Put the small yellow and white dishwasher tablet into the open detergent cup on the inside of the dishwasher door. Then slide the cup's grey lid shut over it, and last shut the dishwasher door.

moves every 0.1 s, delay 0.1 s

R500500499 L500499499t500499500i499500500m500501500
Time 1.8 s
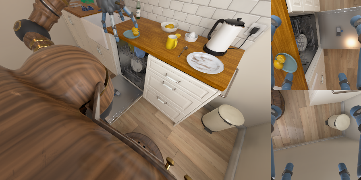C555 R661549256501595530599503490195t500390679i609500679m500609679r391500679e645531145 L474563424521596516491518402195t500610679i610500679m500390679r390500679e386546358

L503499500t500494500i494500500m500506500r506500500
L509500502500499500500t500488500i488500500m500512500r512500500
L520500505501498500500t500489500i489500500m500512500r511500500
L530501509501498499500t500492500i489500500m500511500r511500500
L539502512501497499500t500495500i489500500m500511500r511500500e526492521
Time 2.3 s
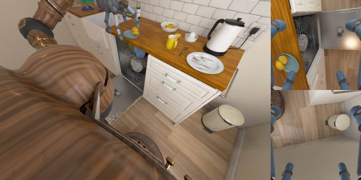C555 R661549257501595530599503490195t500390679i609500679m500609679r391500679e645531145 L483564427521596517494519402172t500596679i596500679m500405679r404500679e391545363

L546502515502497499500t500495500i489500500m500511500r511500500e531490523
R499499498 L550501516503497499500t500494500i489500500m500511500r511500500e537492526
L551502516502496499500t500493500i489500500m500511500r511500500e539492525
L551502515502496498500t500492500i489500500m500511500r511500500e540492523
L550502515502497498500t500491500i489500500m500511500r511500500e540495521
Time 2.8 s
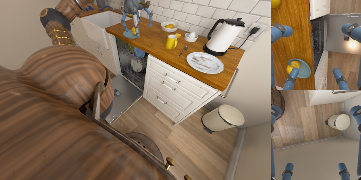C555 R661549256501595530599503490195t500390679i609500679m500609679r391500679e645531144 L507566435520596520500520402148t500587679i580500679m500420679r420500679e407541374

L550502516503497498500t500491500i488500500m500512500r512500500e542496520
L550502516503496498500t500491500i488500500m500512500r512500500e543496518
L550502516503496498500t500491500i488500500m500511500r512500500e546495517
L550502516503496499500t500491500i495500500m500505500r505500500e547497515
L551502516503496498500t500489500i496500500m500504500r505500500e548498513
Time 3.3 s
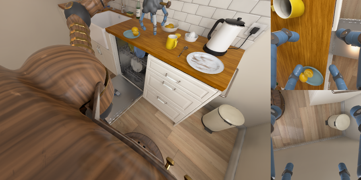C555 R661549256501595530599503490195t500390679i609500679m500609679r391500679e645531144 L535567445521595524508523403116t500573679i563500679m500437679r437500679e430538385

L551503516502497498500t500488500e549498510
L550503516502497498500t500496499i491500498m500509498r509500498e550499508
L550502517503496498500t500487497i477500494m500523494r523500494e552500506
L550501517503496498500t500495499i495500499m500505499r504500499e554500503
L550502516503496498500t500500501i508500502m500492502r492500502e555500500
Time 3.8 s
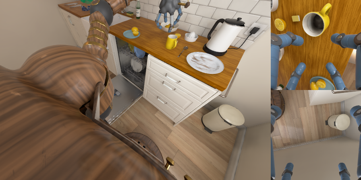C555 R660549256501595530599503490195t500390679i609500679m500609679r391500679e645531144 L564569455521594528515525404084t500556677i547500676m500453676r453500676e458536390

L550502516503496498500e557501497
L550502517503497498500e562502494
L548502516503497498500e561502489
L544502515503496498500e560502485
L535501512503497499500e553502483
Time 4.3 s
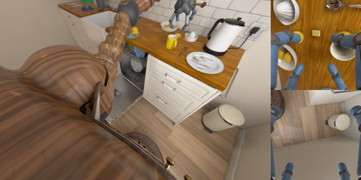C555 R660549256501595530599503490195t500390679i609500679m500609679r391500679e644530144 L592571465522593531522527406099t500559679i559500679m500441679r441500679e490536387

L525501509503498499500
L514499505
L504499502
hold
hold
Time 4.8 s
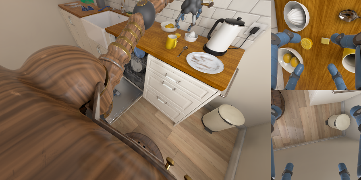C555 R660549256500595530599503490195t500390679i609500679m500609679r391500679e644531144 L602571468521592534525528407099t500559679i559500679m500441679r441500679e508536381

hold
hold
hold
L497499499
L496499499
hold
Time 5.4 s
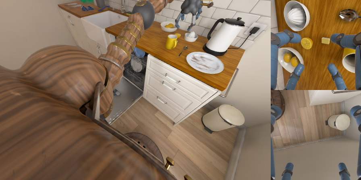C555 R660549256500595530599503490195t500390679i609500679m500609679r391500679e644531144 L602571469522591534525529408099t500559679i559500679m500441679r441500679e508536382

hold
Lt500499500i499500500m500501500r501500500
L498502500t500494500i494500500m500506500r506500500
L498505502t500488500i488500500m500512500r512500500
L498510504t500488500i488500500m500512500r512500500
L498514506t500487500i488500500m500512500r512500500
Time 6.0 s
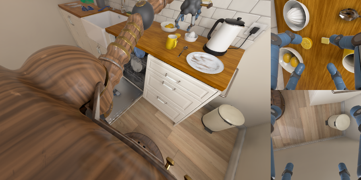C555 R660549256500595530599503490195t500390679i609500679m500609679r391500679e644531144 L601572469522591534525529408088t500553679i554500679m500446679r446500679e507537382

L497518508t500497499i496500499m500504499r505500499
L497521509t500487495i481500493m500519493r519500493
L497522510t500496500i496500500m500504500r504500500
L497521509i499500502m500501502r501500502
L497522509t500498500i495500500m500505500r505500500
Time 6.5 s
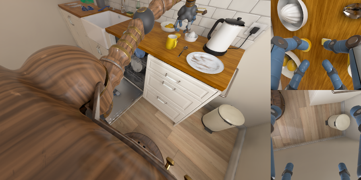C555 R660549256500595530599503490195t500390679i609500679m500609679r391500679e644531144 L601583474522591534525529407052t500537676i535500676m500465676r465500676e509543383

L497521509t500484493i476500490m500524490r524500490
L498521508t500502501i502500501m500498501r498500501
L498520507t500507503
L498518505
L497517504
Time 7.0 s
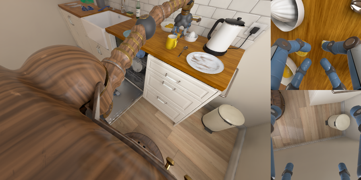C555 R660549256500595530599503490195t500390679i609500679m500609679r391500679e644531144 L601595479522591534525529407050t500536678i534500677m500466677r467500677e512549383

L498516502e506506498
L499515500
L498512500r499500500
L498510499
L498508499
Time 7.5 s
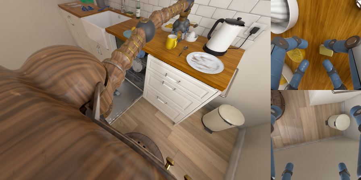C555 R660549256500595530599503490195t500390679i609500679m500609679r391500679e644531144 L601604481522591534525529408059t500539679i539500679m500461679r461500679e512553383

L498505499
hold
L498499499
hold
hold
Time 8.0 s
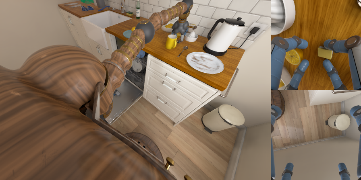C555 R660549256500595530599503490195t500390679i609500679m500609679r391500679e644531144 L601607481522591534525529408059t500539679i539500679m500461679r461500679e511554384

L498500499t500495500i494500500m500506500r506500500
L498501499t500489500i489500500m500511500r511500500
L498502499t500488500i488500500m500512500r512500500
L498502499t500498499i495500498m500505498r505500498
Lt500496497i491500495m500509495r509500495
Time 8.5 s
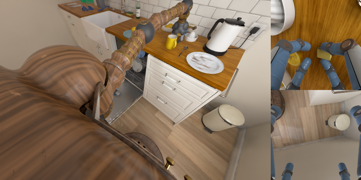C555 R660549256500595530599503490195t500390679i609500679m500609679r391500679e644531144 L601608481522591534525529407038t500529679i529500679m500471679r470499680e511555384

Lt500492495i487500493m500513493r515502492
Lt500489495i486500493m500514493r515502493
Li491500496m500509496r512505495
L498499499r510508496
Li499500500m500501500r509510496
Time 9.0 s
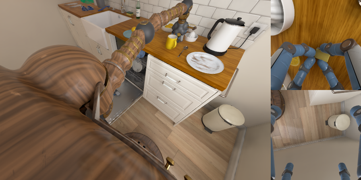C555 R660549256500595530599503490195t500390679i609500679m500609679r391500679e644531144 L601608481522591534525529408022t500527677i514500671m500485671r476495676e511555384

Lm500502500
L498495499r509511496
L498490499
L498482497
L497474496t500491496m501501498r510512495
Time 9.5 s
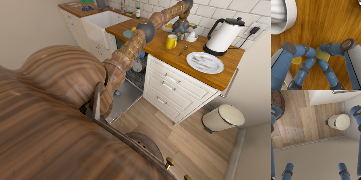C555 R660549256500595530599503490195t500390679i609500679m500609679r391500679e644531144 L601605481522591534525529408022t500527677i514500671m500486672r475496677e512554383

L495469495
L495469494
L496475495t500491496r509512495
L497484496m499500500r510512495
L497492498
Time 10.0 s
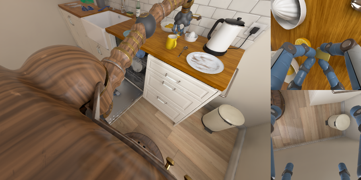C555 R660549256500595530599503490195t500390679i609500679m500609679r391500679e644531144 L600590479522591534525529408022t500528677i514500671m501486670r475497677e511547383

hold
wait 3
Lt500490495m500500501
hold
L498499498
hold
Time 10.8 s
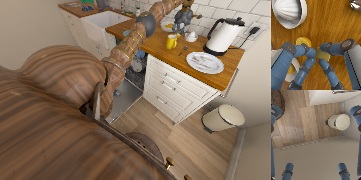C555 R660549256500595530599503490195t500390679i609500679m500609679r391500679e644531144 L600589479522591534525529408022t500528677i514500671m500486672r474497677e511546382

hold
hold
L497495498
L496490497
L492484493
L487479488e481489506
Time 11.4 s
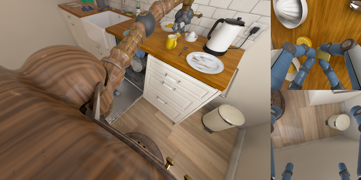C555 R660549256500595530599503490195t500390679i609500679m500609679r391500679e644531144 L599587478522591534525529408022t500528677i514500671m500486672r474497677e510545382

L479477482499499500500
L472479478499497500500
L465486475498495500500
L459492472498494500500t501490495r510511495e449495510
L455496471498493500500e447494507
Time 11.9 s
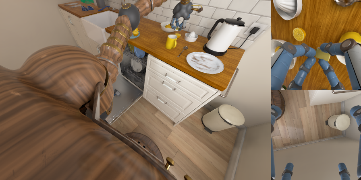C555 R660549256500595530599503490195t500390679i609500679m500609679r391500679e644531144 L587577468520591535529529409022t500528677i514500671m500486672r474497677e488540389

L453499471497493500500e452498505
L453500471496493500500e455500502
L453500471496492501500e457499499
L454499471497492501500e459498497
L454499471497492501500e460499495
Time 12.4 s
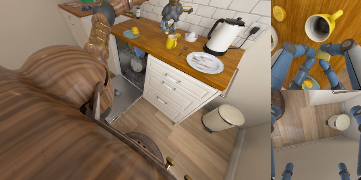C555 R660549256500595530599503490195t500390679i609500679m500609679r391500679e645531144 L562576452515592536542527413022t500528677i514500671m500486672r474498677e457537390

L453499471497492501500e461498493
L453500470497492501500e461497491
L454500470498492501500e461497489
L454499471498492501500e463498488
L454499471497492501500e463499486
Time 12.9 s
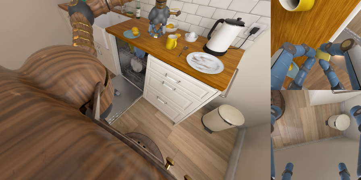C555 R660549256500595530599503490195t500390679i609500679m500609679r391500679e645531144 L537576436509593536554526420022t500528677i514500671m500486672r474498677e432536385

L453499471498492501500e463499484
L454501472498492501500e464500483
L454504475498492501500e465501482
L455512480498492501500e466506482
L456518486498492501500
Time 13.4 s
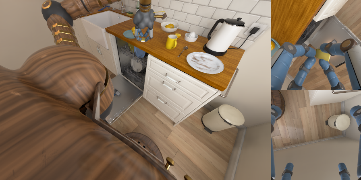C555 R661549256500595530599503490195t500390679i609500679m500609679r391500679e645531144 L511577420503593535566525429022t500528677i514500671m500486672r474498677e410536375

L457525491499492501500
L457530495499492501500
L457532498499492501500e470519480
L457532498499492501500e470518478
L458532497500492501500e473519478
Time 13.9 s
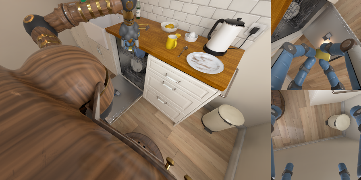C555 R661549256500595530599503490195t500390679i609500679m500609679r391500679e645531144 L485594416496594534576525441022t500528677i514500671m500486672r474498677e388547360

L459533498500492501500e474520477
L461535498500492500500e477522477
L465537499500492500500e481524480
L472541501501492501500e487523486
L478545502501492501500e492524491
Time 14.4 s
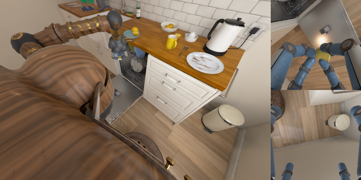C555 R661549256500595530599503490195t500390679i609500679m500609679r391500679e645531145 L465612415491594533584525452022t500528677i514500671m500486672r474498677e377558350

L484547503501492501500t501490495r510510495e495526494
L487549505501492501500e500528499
L488551505501492501500e502529500
L489551505502492501500e502529499
L489551504502492500500e503530498
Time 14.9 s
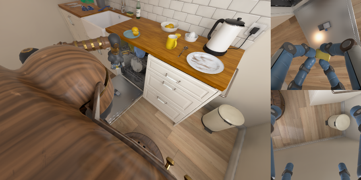C555 R661549256500595530599503490195t500390679i609500679m500609679r391500679e645531145 L455639418484593532590527466021t500527677i514500671m500486672r473498677e374573346

L488551504501493500500e503530497
L489551505502493501500e503529497
L489551505502492501500e505531497
L489551505502492500500e507531497
L489551505502493500500e507530496
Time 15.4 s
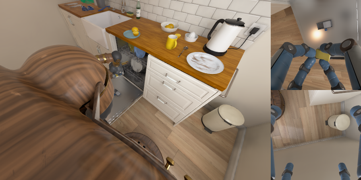C555 R661549256500595530599503490195t500390679i609500679m500609679r391500679e645531145 L448672421478592531594529482021t500527677i514500671m500486672r473498677e377593344

L489551505502493501500e508530496
L489551505503492501500e510530497
L489552506503493501500e511530497
L489551506502493501500e511529496
L490546505502493500500e512527497
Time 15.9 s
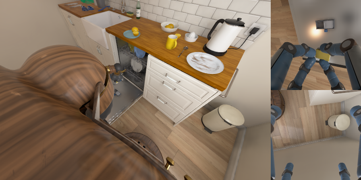C555 R661549256500595530599503490195t500390679i609500679m500609679r391500679e645531145 L442698424472591531595531495021t500527677i514500671m500486672r473498677e381606342

L490541504503494500500e511523497
L492531503502495500500e510518498
L496521502501497500500e508513499
L498511501501499500500e505507500
hold
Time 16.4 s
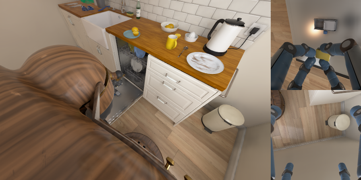C555 R661549256500595530599503490195t500390679i609500679m500609679r391500679e645531145 L437719426469590530595531506021t500527677i514500671m500486672r473498677e387618341

hold
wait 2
L500499500
L501499500
L502498501
hold
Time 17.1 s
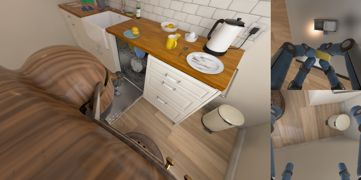C555 R661549256500595530599503490195t500390679i609500679m500609679r391500679e645531145 L438720426469590530595531507021t500527677i514500671m500486672r473498677e387618341

L500499500
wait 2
R500500499 L500500500
R500504499e501505501 L500504500e501505501
R499511499e501512501 L500511499e500512501
R499518499e501519501 L500518499e500519501
R500523499e501523500 L499523500e501523500
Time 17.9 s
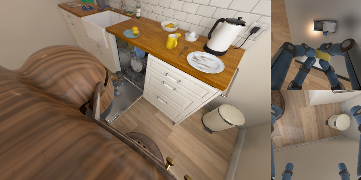C555 R661549256500595530599503490195t500390679i609500679m500609679r391500679e645531145 L438720427469590530595531507021t500527677i514500671m500486672r473498677e387619341

R500526499e501524500 L499525500e502524500
R499524499e501523500 L500523499e502523500
R499520499e501521501 L501519499e501521500
R500517499e500519501 L500517499e500519501
R500519499e500520501 L500519499e500520501
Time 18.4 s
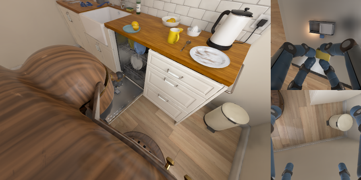C555 R661551256500595530599503490195t500390679i609500679m500609679r391500679e646532144 L438722427468590530595531507021t500527677i514500671m500486672r473498677e388620341

R499520499e501521501 L500521499e501521501
R499519499e501521501 L500519500e501520501
R500515499e500517502 L500514500e499518501
R500508499e500511502 L500507499e498512501
R499501499 Le500504501
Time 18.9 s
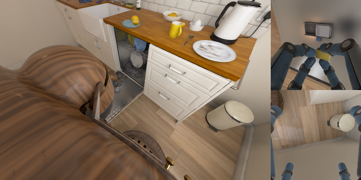C555 R661550257500595530599503490195t500390679i609500679m500609679r391500679e645531145 L438721427469590530595531506021t500527677i514500671m500486672r473498677e388619341

hold
hold
hold
L499500501
L496503504
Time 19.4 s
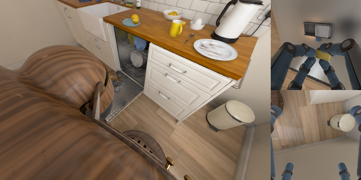C555 R661549257500595530599503490195t500390679i609500679m500609679r391500679e645531145 L438720427468590530595531507021t500527677i514500671m500486672r473498677e387618341

L493508508500499500500
L489515514501498500500
L485521520501498500500e510506507
L481526525500498500500e514507511
L478529529501497500500e518510512
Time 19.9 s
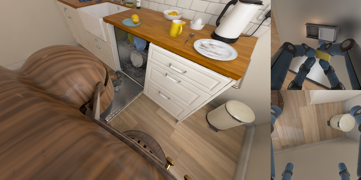C555 R661549257500595530599503490195t500390679i609500679m500609679r391500679e645531145 L433727433468590530595531509021t500527677i514500671m500486672r473498677e390621343

L478530528e520511512
L480529525501498499500e520511511
L483525520e518510510
L488522514501499500500
L493516509
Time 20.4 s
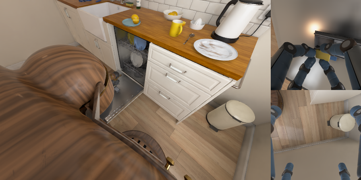C555 R661549257500595530599503490195t500390679i609500679m500609679r391500679e645531145 L421743447466590528594531513021t500527677i514500671m500486672r473498678e401626350

L496512504
L498508501
L499504500t501493497r508507496
L500501500t500498499r503503499
Lt500501500i501500500m500499500r499500500
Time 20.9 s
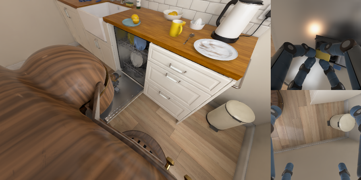C555 R661549256500595530599503490195t500390679i609500679m500609679r391500679e645530145 L419750450466590528594531514021t500527677i514500671m500486672r473498678e406629351

Lt500501500i502500500m500498500r499500500
Lt500502499i503500500m500497500r499501499
Lt500502500i503500501m500497501r498501500
Lt500504500i504500501m500496501r497501500
Lr497500500
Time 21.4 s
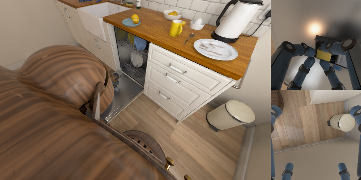C555 R661549256500595530599503490195t500390679i609500679m500609679r391500679e645531145 L419750450466590528594531514027t500530677i516500671m500484672r470497678e406630351

Li506500501m500494501r498500500
Lt500501501i510500504m500490504r498501500
L499499500t500501501i512500505m500488505r498502501
L499498501t500502502i511500505m500489505
L498497501i507500503m500493503
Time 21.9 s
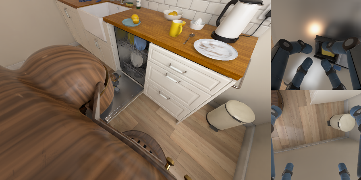C555 R661549256500595530599503490195t500390679i609500679m500609679r391500679e645531145 L419750450466590528594531514041t500533678i527500675m500473676r466499678e406629351

Li504500502
Li503500501m500498501
hold
hold
L500494500m500499500
L500489500t500502500i502500500m500497500r497500500
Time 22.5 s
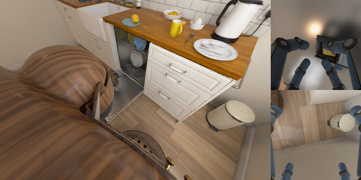C555 R661549257500595530599503490195t500390679i609500679m500609679r391500679e645531145 L418750450466590528594531514050t500535679i535500679m500466679r465500679e406629351

L501484499500501497500t500507500i507500500m500492500r492500500e489491498
L504483498500502494500m500493500e484489494
L507486497501503488500e480493487
L509492496501505481500
L511495496501506477500
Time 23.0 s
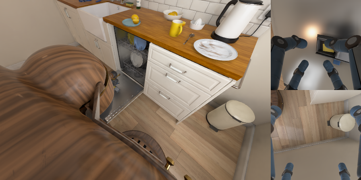C555 R661549256500595530599503490195t500390679i609500679m500609679r391500679e645531145 L421743450480593530598518511064t500542679i542500679m500458679r458500679e396625345

L513498496501507475500
L513500496501507475500
L511501496501506478500
L508506497501504483500
L504511499501502489500
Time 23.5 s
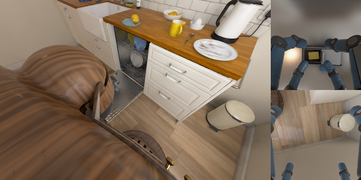C555 R661549257500595530599503490195t500390679i609500679m500609679r391500679e646531145 L429742448520593532598479500065t500542679i542500679m500458679r458500679e392629336

L503512499501501495500e508509500
L501510499e505505502
L500505499e503503501
L500501499e502501500
Le501500501
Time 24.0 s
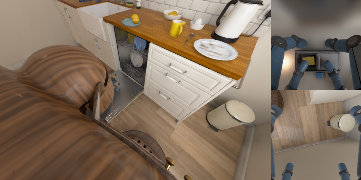C555 R661549257500595530599503490195t500390679i609500679m500609679r391500679e646530145 L431748447530590532595469497065t500542679i542500679m500458679r458500679e395633335

hold
hold
L499500501
L497502503
L492503507
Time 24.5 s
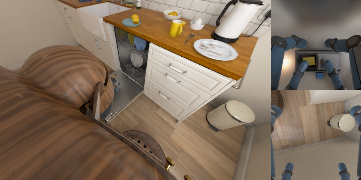C555 R661549257500595530599503490195t500390679i609500679m500609679r391500679e646531145 L430748448530590532595470497065t500542679i542500679m500458679r458500679e395633335

L488502511
L485500514
L483499517r502498500
L483500517
L483500516501500500500
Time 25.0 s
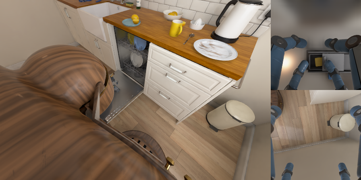C555 R661549257500595530599503490195t500390679i609500679m500609679r391500679e645531145 L422749456530590531595469497065t500542679i542500679m500458679r455502679e402633344

L486500514r504496499
L489500511
L491500509r505495499
L492500507
L495499504r505495499
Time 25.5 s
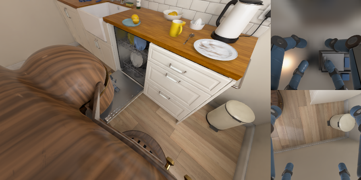C555 R661549257500595530599503490195t500390679i609500679m500609679r391500679e645531145 L416749461531590531595468497065t500542679i542500679m500458679r455503679e408632350

Lr507492499
L500497500r509491499
L503493497e486497491
L506487489r509490498e473495481
L508481479r509493497
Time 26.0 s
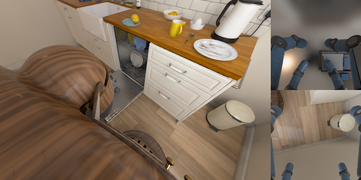C555 R661549257500595530599503490195t500390679i609500679m500609679r391500679e646531145 L417747460530590532595469498065t500542679i542500679m500458679r457499680e406632349

L510477470r503499499
L512475468r497505500e461484469
L510479473r495505501e465466489
L507486478r496504501e473458504
L505490482e482464507
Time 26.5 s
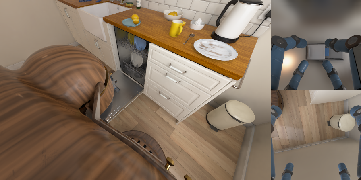C555 R661549256500595530599503490195t500390679i609500679m500609679r391500679e646531145 L422736447529590533595470497065t500542679i542500679m500458679r460499679e386622335

L503494488e491481504
Lr499500500
hold
L500499499
hold
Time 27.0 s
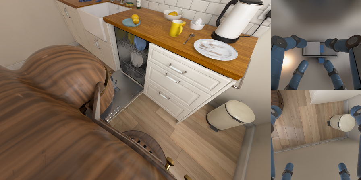C555 R661549257500595530599503490195t500390679i609500679m500609679r391500679e646531145 L423734443530590532595469497065t500542679i542500679m500458679r458500679e381612336

hold
hold
L501499499
hold
L500499499
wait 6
Lt500499500
Lt500487501i496499502m500503502r503499502
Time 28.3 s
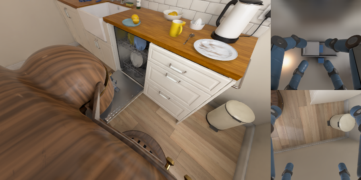C555 R661549257500595530599503490195t500390679i609500679m500609679r391500679e646531145 L423734442530590532595469497065t500542679i542500679m500458679r458500679e380613336

Lt500464498i502497508m500504507r504498507
Lt500444488i495496510m499508509r508497509
Lt500446480i490496507m499503508r503497508
Lt500465482i490497502m499508503r508498503
Lt500484489i494499500
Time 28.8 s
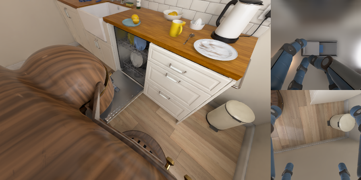C555 R661549257500595530599503490195t500390679i609500679m500609679r391500679e646531145 L423735442530590532595469497000t500480666i538495690m499461690r461497690e380613336

Lt500494495i496500500
Lm500502500
L500498499500501500500
L503499498501503502500t500498498
L507499496502506506500m500504499
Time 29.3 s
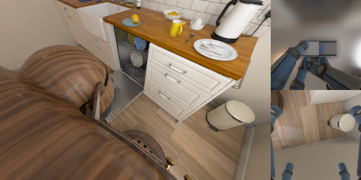C555 R661549257500595530599503490195t500390679i609500679m500609679r391500679e646531145 L424734442530590532595470495000t500473661i532495690m499464690r468496689e380612337

L512499493502511510500t500498499
L516500490503516513500
L520501488504520516500t500497497
L523501486505522518500t500499499m500502500
L523500486505522519500t500497498e509487520
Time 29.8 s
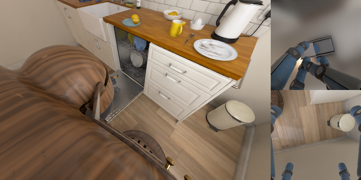C555 R661549257501595530599503490195t500390679i609500679m500609679r391500679e646531145 L433735436515594531593498463000t500473661i532495690m499464690r468496689e382604344

L523501486505522520500e511492519
L523501486503523520500t500498498m500504499e515494521
L524502485501523519500t500500499e519494524
L523501486499523519500t500497498e524492529
L523501486498522520500t500498498e530490534
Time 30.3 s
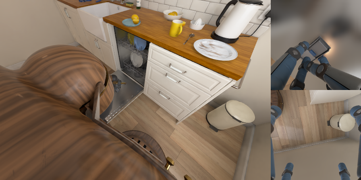C555 R661549257501595530599503490195t500390679i609500679m500609679r391500679e646531145 L444737429496594534566528430000t500473661i532495690m499465690r468496689e387600354

L523501486497522520500t500499499e531500528
L524502486496522520500t500498498e526515515
L523502486495522520500t500499499e523526507
L524503485495522520500e527524510
L524502485494522520500e530523510
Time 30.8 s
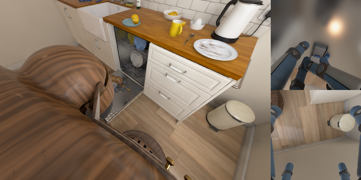C555 R661549256500595530599503490195t500390679i609500679m500609679r391500679e645530145 L456737422475591533517538409000t500473661i532495689m499465690r468496689e401604364

L523502486492521520500t500499499e531525508
L523503486490520520500e539516516
L524503486489520520500e543514517
L524502486488520520500t500499499e544515514
L523502486488519520500
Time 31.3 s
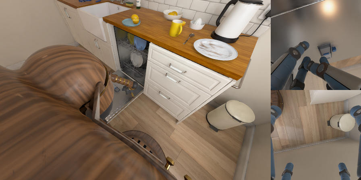C555 R661549256500595530599503490195t500390679i609500679m500609679r391500679e645530145 L468739414456584532466517407000t500473661i532495690m499465690r468496689e419614371

L522502486489518519500
L520502487489516517500
L516502490491512514500
L511501493494509510500
L505500496497505505500
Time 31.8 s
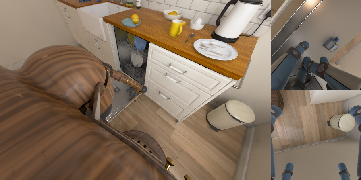C555 R661549256500595530599503490195t500390679i609500679m500609679r391500679e645530145 L479740408440574532439485422000t500474661i532495690m499465690r468496689e443617378

hold
L500500500
hold
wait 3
L499500501
hold
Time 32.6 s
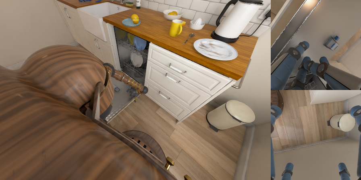C555 R661549256500595530599503490195t500390679i609500679m500609679r391500679e645530145 L479740407439572533438482424000t500474661i532495689m499465690r468496689e446618379

R499499499
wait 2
Le499505497
Le488516488
L500500499e483524482
Le484525480
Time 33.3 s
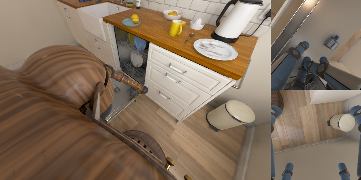C555 R661549256500595530599503490195t500390679i609500679m500609679r391500679e645531144 L479740408439573532438482424000t500474661i532495689m499465690r468496689e441623375

Le487525479
Le488525478
Le490525477
Le492525476
Le494524475
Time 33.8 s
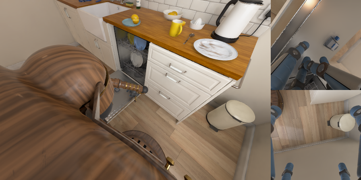C555 R661549256500595530599503490195t500390679i609500679m500609679r391500679e645531145 L479740408439573532438482424000t500474661i532495689m499465690r468496689e435637362

Le496524475
Le498523475
Le499523474
Le501522474
L500500500e503521474
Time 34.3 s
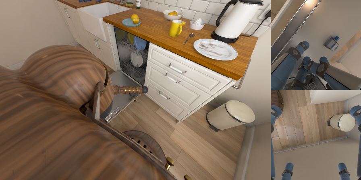C555 R661549256500595530599503490195t500390679i609500679m500609679r391500679e645531145 L479740408439573532438482424000t500474661i532495689m499465690r468496689e433647351

Le505521473
Le507520473
Le508519474
Le510518474
Le512518473
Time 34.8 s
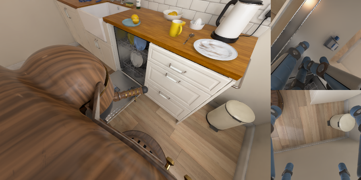C555 R661549256500595530599503490195t500390679i609500679m500609679r391500679e645531145 L479740408439573532438482424000t500474661i532495689m499465690r468496689e437661333

Le514517473
Le515515474
Le517514474
Le518514474
Le519513475
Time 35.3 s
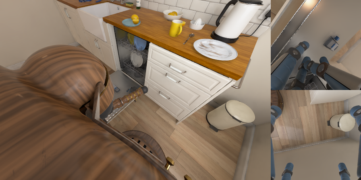C555 R661549256500595530599503490195t500390679i609500679m500609679r391500679e645531145 L479740408439573532438482424000t500474661i532495689m499465690r468496689e443668321

Le521511476
Le522509477
L500500500e523508478
Le521507481
hold
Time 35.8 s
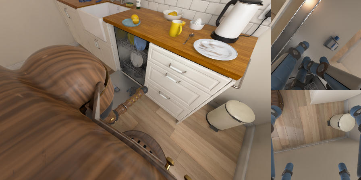C555 R661549256500595530599503490195t500390679i609500679m500609679r391500679e645531145 L479740408439573532438482424000t500474661i532495689m499465690r468496689e455674307

hold
hold
hold
L498500494498502501500
L496500490496504503500
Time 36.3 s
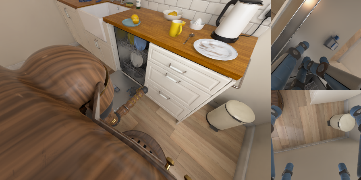C555 R661549256500595530599503490195t500390679i609500679m500609679r391500679e645531145 L479740408439572532437481424000t500474661i532495689m499465690r468496689e457674305

L496500487495506504500e498502489
L495500485494507504500e486499497
L494500484493507504500e475496506
L492500479491509506500e465493514
L489500469487513509500e455488521
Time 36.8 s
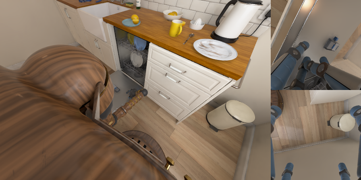C555 R661549256500595530599503490195t500390679i609500679m500609679r391500679e645531145 L477740399438571532430468436000t500474661i532495689m499465690r468496689e451674302

L487501463484515511500e452483527
L486501461483516511500e458480530
L486501461482516511500e466478532
L486501462481515511500e474478534
L489500469484512510500e483482530
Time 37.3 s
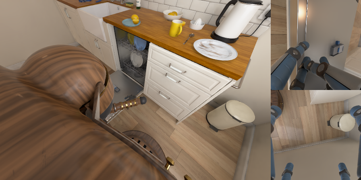C555 R661549256500595530599503490195t500390679i609500679m500609679r391500679e645531145 L470741378434567533425439473000t500474661i532495689m499465690r468496689e426665315

L492499479489508507500e492488521
L496500485491505504500e497485527
L497501487492504503500e501475547
L496499489494504504500e505474549
L496498489494504504500e506482533
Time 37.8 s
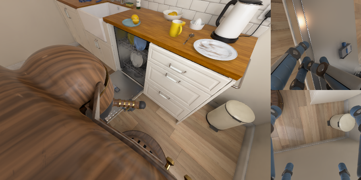C555 R661549256500595530599503490195t500390679i609500679m500609679r391500679e645531145 L466741366431565532431428498000t500474661i532495689m499465690r468496689e421651338

L495500482490507505500e506485525
L492501471485511508500e510485527
L490506468484512509500e513491520
L491514473486511509500
L494526481490507508500
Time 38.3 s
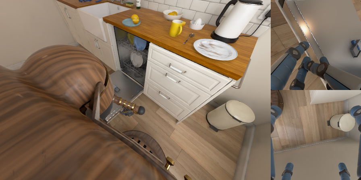C555 R661549256500595530599503490195t500390679i609500679m500609679r391500679e645531145 L462743353428562531443422525000t500474661i532495689m499465690r468496689e424645348

L497538488494504507500
L498546494497503506500
L499550497499502505500
L498550500501501504500
L495548502501501503500
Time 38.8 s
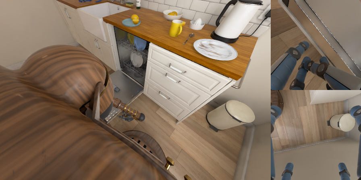C555 R661549256500595530599503490195t500390679i609500679m500609679r391500679e645531145 L459767348422554531457417535000t500474661i532495689m499465690r468496689e439655343

L489542505501501503500e522518478
L483534508501501502500e513515477
L478526510501501501500
L474518511501501501500
L475512511
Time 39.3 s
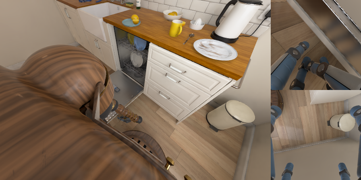C555 R661549256500595530599503490195t500390679i609500679m500609679r391500679e645531145 L450786352418547533464413533000t500474661i532495689m499465690r468496689e452665331

L478507510500500499500
L481503508
L486502505
L492501503
hold
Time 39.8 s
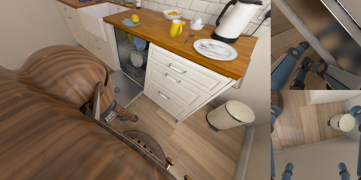C555 R661549256500595530599503490195t500390679i609500679m500609679r391500679e645531145 L440789356418547533464413533000t500474661i532495689m499465690r468496689e449665331

hold
L501500501
L504500505501500501500
L508500509
L515500516502500502500
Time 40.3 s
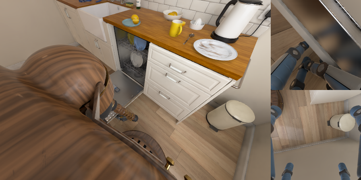C555 R661549256500595530599503490195t500390679i609500679m500609679r391500679e645531145 L441789358418546533464412533000t500474661i532495689m499465690r468496689e450665331

L520500522503499503500
L521499522503499503500e534507491
L520499521503500503500e532506487
L517500518502501502500e534505488
L513500515502501502500e533502490
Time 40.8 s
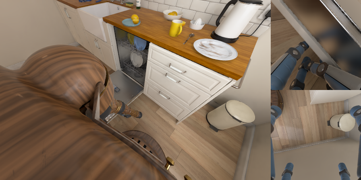C555 R661549256500595530599503490195t500390679i609500679m500609679r391500679e645530145 L451788369414540533469409528000t500474661i532495689m499465690r468496689e466668327

L510500511e529502492
L506501506501501500500t500498499e516501495
hold
L500500500
Lt500497498
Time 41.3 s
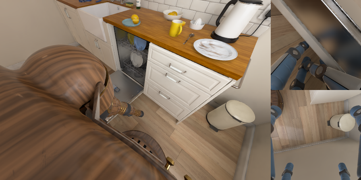C555 R661549256500595530599503490195t500390679i609500679m500609679r391500679e645531145 L454789374414537534471408527000t500473661i532495689m499465690r468496689e478668324

Lt500498498
Lt500497497
hold
Le501503492
hold
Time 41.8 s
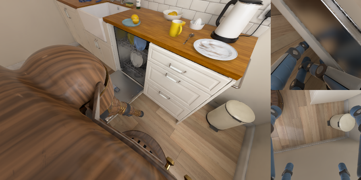C555 R661549256500595530599503490195t500390679i609500679m500609679r391500679e645531145 L454788374414538535471408527000t500472661i532495689m499464690r468496689e477668324

Lt500498498m500503499e500504491
hold
Lm500502500e499504491
Lt500499498
Lm500501500e501503492
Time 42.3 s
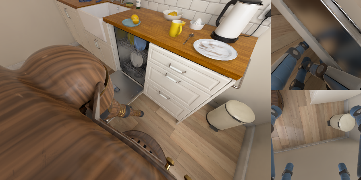C555 R661549256500595530599503490195t500390679i609500679m500609679r391500679e645531145 L454789374414538534470408527000t500472661i532495689m499464690r468496689e477670320

Lt500500499m500504499e502504491
Lt500501501
Le501503493
hold
Le502502493
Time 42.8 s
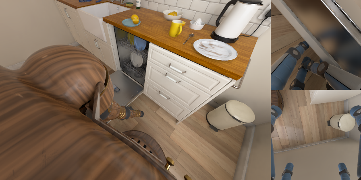C555 R661549256500595530599503490195t500390679i609500679m500609679r391500679e645531145 L454789373414537534471408527000t500473661i532495689m499465690r468496689e477672315

Le503503492
Lt500499500
Lt500499499
Lt500497498
Lt500497497
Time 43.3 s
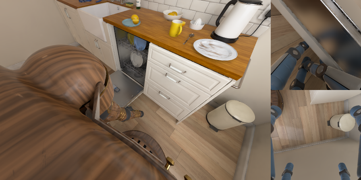C555 R661549256500595530599503490195t500390679i609500679m500609679r391500679e645531145 L454789374414537534471408527000t500473661i532495689m499465690r468496689e477672313

Lt500498498
Lt500498498
Lt500499498m500502499
Lt500499499e502501497
Lt500500499
Lt500498498m500499501e503501496
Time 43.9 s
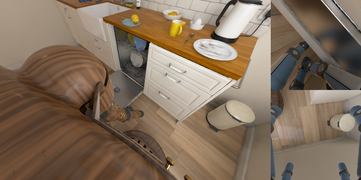C555 R661549256500595530599503490195t500390679i609500679m500609679r391500679e645531145 L454789373414538534471408527000t500473660i532495689m499465690r468496689e478672312

Lm500502500
Lt500497498m500501500e503501496
Lm500504499
Le503501496
Lt500498499m500503500
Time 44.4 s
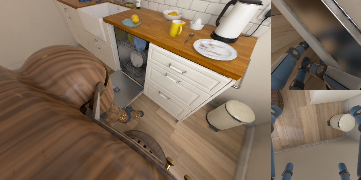C555 R661549256500595530599503490195t500390679i609500679m500609679r391500679e645531145 L454789374414538534471408527000t500471660i532495689m499464690r468496689e479673311

Le503501497
hold
Lt500501500m500505499e503501497
L500499500t500499499m500504499
L500497499t500498498
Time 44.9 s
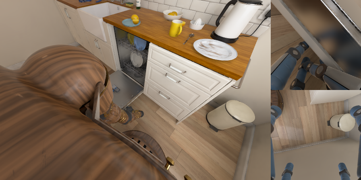C555 R661549256500595530599503490195t500390679i609500679m500609679r391500679e645531145 L454789374414538534470408527000t500473661i532495689m499463691r468496689e480673309

L499492500t500499499m500504499
L499488500500501501500t500499498
L499483499500501502500
L499476501500502504500t500499499r500503500
L498468503500504505500t500503503m500503499r501505500
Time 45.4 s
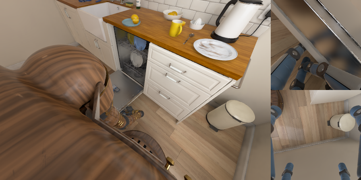C555 R661549256500595530599503490195t500390679i609500679m500609679r391500679e645531144 L454782372413535535475408529000t500471659i531488689m499463691r467487689e474676297

L497462503500505507500i501505501r501511501
L496460503500505508500t500502501m500502499r501514501
R499500499 L497463503500505508500i501508501m500501500r503516501
L497467503500505507500t500499499i502510501m500501500r505517500
L497473504500505505500t500504504i503511501m500501500r504517500
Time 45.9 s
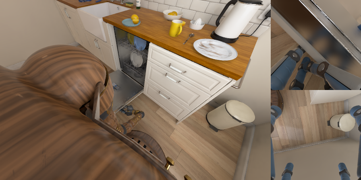C555 R661549256500595530599503490195t500390679i609500679m500609679r391500679e645531145 L454766371413525542490407534000t500471659i530486689m499463690r464487690e471677282

L496480504501503503500i504512501m500501500r506514499
L497488504t500502502i504513501r506515499
Li505514502r506516499
L497495504501500499500t500501501i505515502m500503499r505517499
Lt500499500i505516502r505518499
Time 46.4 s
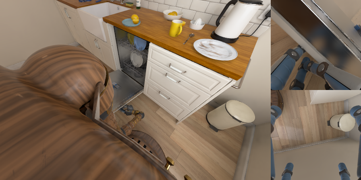C555 R661549256500595530599503490195t500390679i609500679m500609679r391500679e645531145 L454761371413520546497407536000t500473660i530489689m499463690r466492690e470677277

Li506517501r505518498
Lt500498498i506518501m500502500r505518498
Lt500498498i507518501m500506499r505517498e495501499
Li506517501m500506499
Li505515501m500503500r503513499
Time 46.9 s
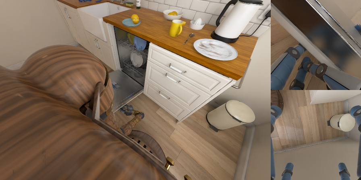C555 R661549256500595530599503490195t500390679i609500679m500609679r391500679e645531145 L454761371413519546498406535000t500472660i531495689m499464690r470499689e469677277

Li506514501e495500501
Lm500504499r502511499
Li504514501r502511499
Li503513501m500504499r501510500e494500501
Lt500499498r500510500
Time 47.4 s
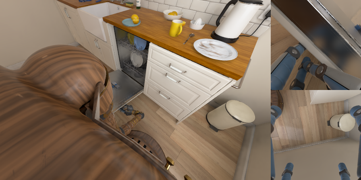C555 R661549256500595530599503490195t500390679i609500679m500609679r391500679e645531145 L454761371413519546498406535000t500472660i532496690m499464690r470499689e468677278

Li503513501r501509500
Lt500499499e495500501
Lt500502502i503513500r502508499
hold
Lt500500499i498512499r501508499e494500501
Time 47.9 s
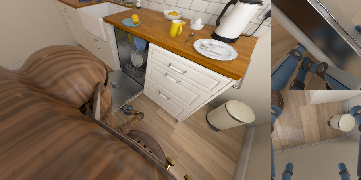C555 R661549256500595530599503490195t500390679i609500679m500609679r391500679e645531145 L453761371413519546498406535000t500473661i537496691m499464690r468499690e466677279

Lt500499499i498512499r501507499
L501495506i498512499
Lt500498498i502512500r501507500e496500503
Lt500498498r501507500
L502493506500500499500t500498498i504512500r501507500
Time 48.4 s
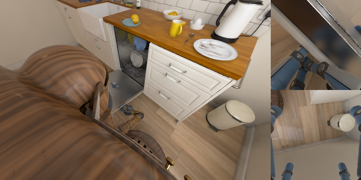C555 R661549256500595530599503490195t500390679i609500679m500609679r391500679e645531145 L453760371414519547498406535000t500473660i531495690m499464690r470498689e464677280

L502488505499500500500t500497498i504512499r499507500
L502479505499502502500t500497498
L502470505498505504500t500498498r498508501
L503463505498507506500i508515500r498509501e477498484
L503456505498509508500t500499499i509516501r500510500
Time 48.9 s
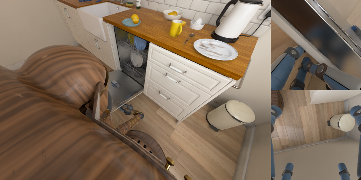C555 R661549256500595530599503490195t500390679i609500679m500609679r391500679e645531144 L454752372415514551506407537000t500472660i528492687m499464690r466495690e460677277

L503453506497511509500t500500499i511516502
L504452506497511509500t500502501i514517503r504511499
L505452507498512509500t500500499i514517503
L505452508498512510500t500499499i504516501r504510499
L506452509497512510500i501516501r505510499
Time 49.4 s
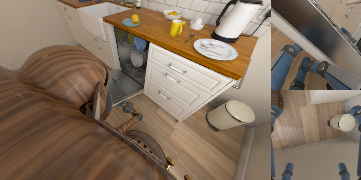C555 R661549256500595530599503490195t500390679i609500679m500609679r391500679e645531145 L456729375425502566531412537000t500472659i537495689m499464690r465496690e446674267

L508453511497512510500i499515500
L509453512498512510500t500498498i501515501r506510499
R499499500 L510453512499512510500i505515501
L510453513499513510500i505516501r507512498
L512454515499513510500t500497498i507517502m500503499r506513499
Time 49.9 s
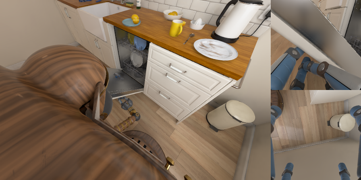C555 R661549257500595530599503490195t500390679i609500679m500609679r391500679e645531145 L460705381443493582556424532000t500472659i527492688m499464690r465492690e429668259

L513454516500514510500t500497497i509518502r507515498
L514454517501515510500t500500499i511520503m500502499r508516498
L516455518501515509500i513521503m500500499r507517498
L517456520502515508500t500499499i515521504r509518498
L519457521502516507500t500499500i515522503m500502500r510519497
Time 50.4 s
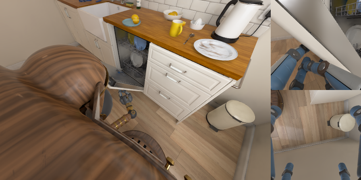C555 R661549257500595530599503490195t500390679i609500679m500609679r391500679e646531145 L467684390465490593573435520000t500472659i527492688m499464689r464491690e417663257

L520459522501517507500i514522503r511520497e476489509
L521460523501517506500t500500499i513521502r510521497
L522462525501518504500t500500499i513520502m500503500r508520497
L523464526500518502500i507518500m500501500r506520498
L524466526499518500500t500499499i503515499
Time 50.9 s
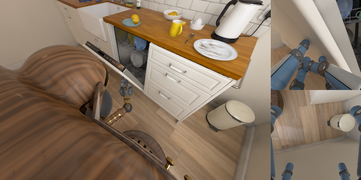C555 R661549257500595530599503490195t500390679i609500679m500609679r391500679e646531145 L476667401490491599581442503000t500473660i535500691m499464690r473497688e408659260

L524468527499518499500t500498499i507514500m500503499r502518499
R499499499 L525469528499519497500i509513500m500502500r501517499e487495526
L526470529498519495500e485494533
L527472529496518494500i507508501
L527475530495517493500t500499499i507503501m500505499r498515499
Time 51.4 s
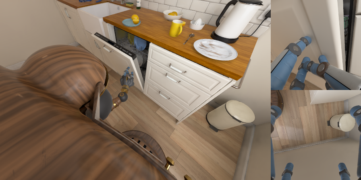C555 R661549257500595530599503490195t500390679i609500679m500609679r391500679e646531145 L488653416520497598576438483000t500472660i538509690m499463691r475499688e401656271

L527477530495517491500i505500501r497514500
L526480530495516490500i501497500r495514501
L526482529494515490500t500499499i493491499
L525484528493514490500i490488499r492513502
L524487526494512490500i492488499m500503499r490512502
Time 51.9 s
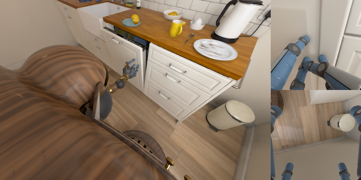C555 R661549257501595530599503490195t500390679i609500679m500609679r391500679e646531145 L503642433549504587557423472000t500473660i537502690m499464690r476501687e388642304

L521490522494510491500r490510502
L517492518495508493500r489509502
L513494515496506494500m500502499r487508503
L511496511497504495500m500501500r487507503
L507498506498502497500i499500500r492498502
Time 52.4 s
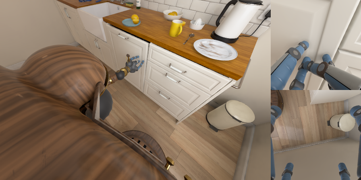C555 R661549257500595530599503490195t500390679i609500679m500609679r391500679e646531145 L510639441560505580545415471000t500472660i533495690m499465690r465509690e387635318

Lr503490500
R499499499 Lr503492500
L500500500m500503499r505491499
L500500500r502495499
hold
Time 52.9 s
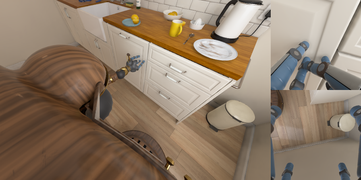C555 R661549257500595530599503490195t500390679i609500679m500609679r391500679e645531145 L511639442561505579543414472000t500472660i532495690m499464690r466499690e387635321

Lt500499499r501499499
L499500499
hold
L499499499t500499499
hold
hold
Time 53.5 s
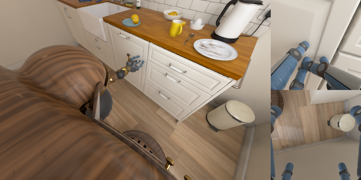C555 R661549256500595530599503490195t500390679i609500679m500609679r391500679e645531145 L511639442561505579543414472000t500472660i532495690m499464690r468497689e387635321

L496500496
L492502492
L485503486
L480505480
L476507475
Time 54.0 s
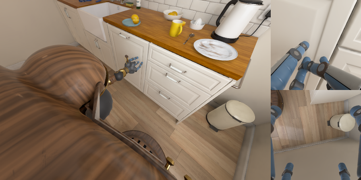C555 R661549256500595530599503490195t500390679i609500679m500609679r391500679e645531145 L506640437561505579543414472000t500472660i532495690m499464690r468497689e385635315

L474508473500501500500
L475507475
L478506479
L484505485
L490503490
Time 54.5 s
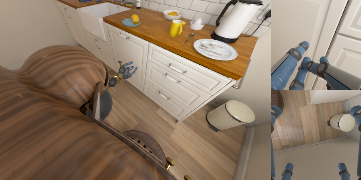C555 R661549257500595530599503490195t500390679i609500679m500609679r391500679e646531145 L494644424561505579543414472000t500472660i532495690m499464690r468497689e379635295

L495501495
hold
hold
hold
hold
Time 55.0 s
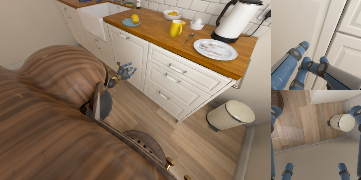C555 R661549257500595530599503490195t500390679i609500679m500609679r391500679e646531145 L492645423562505579543414472000t500472660i532495690m499464690r468497689e378634291

hold
hold
hold
hold
hold
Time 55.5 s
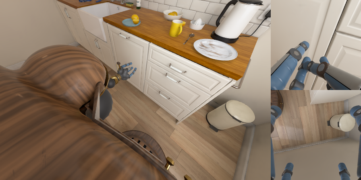C555 R661549257500595530599503490195t500390679i609500679m500609679r391500679e646531145 L492645423562505578543414472000t500472660i532495690m499464690r468497689e378634291

done
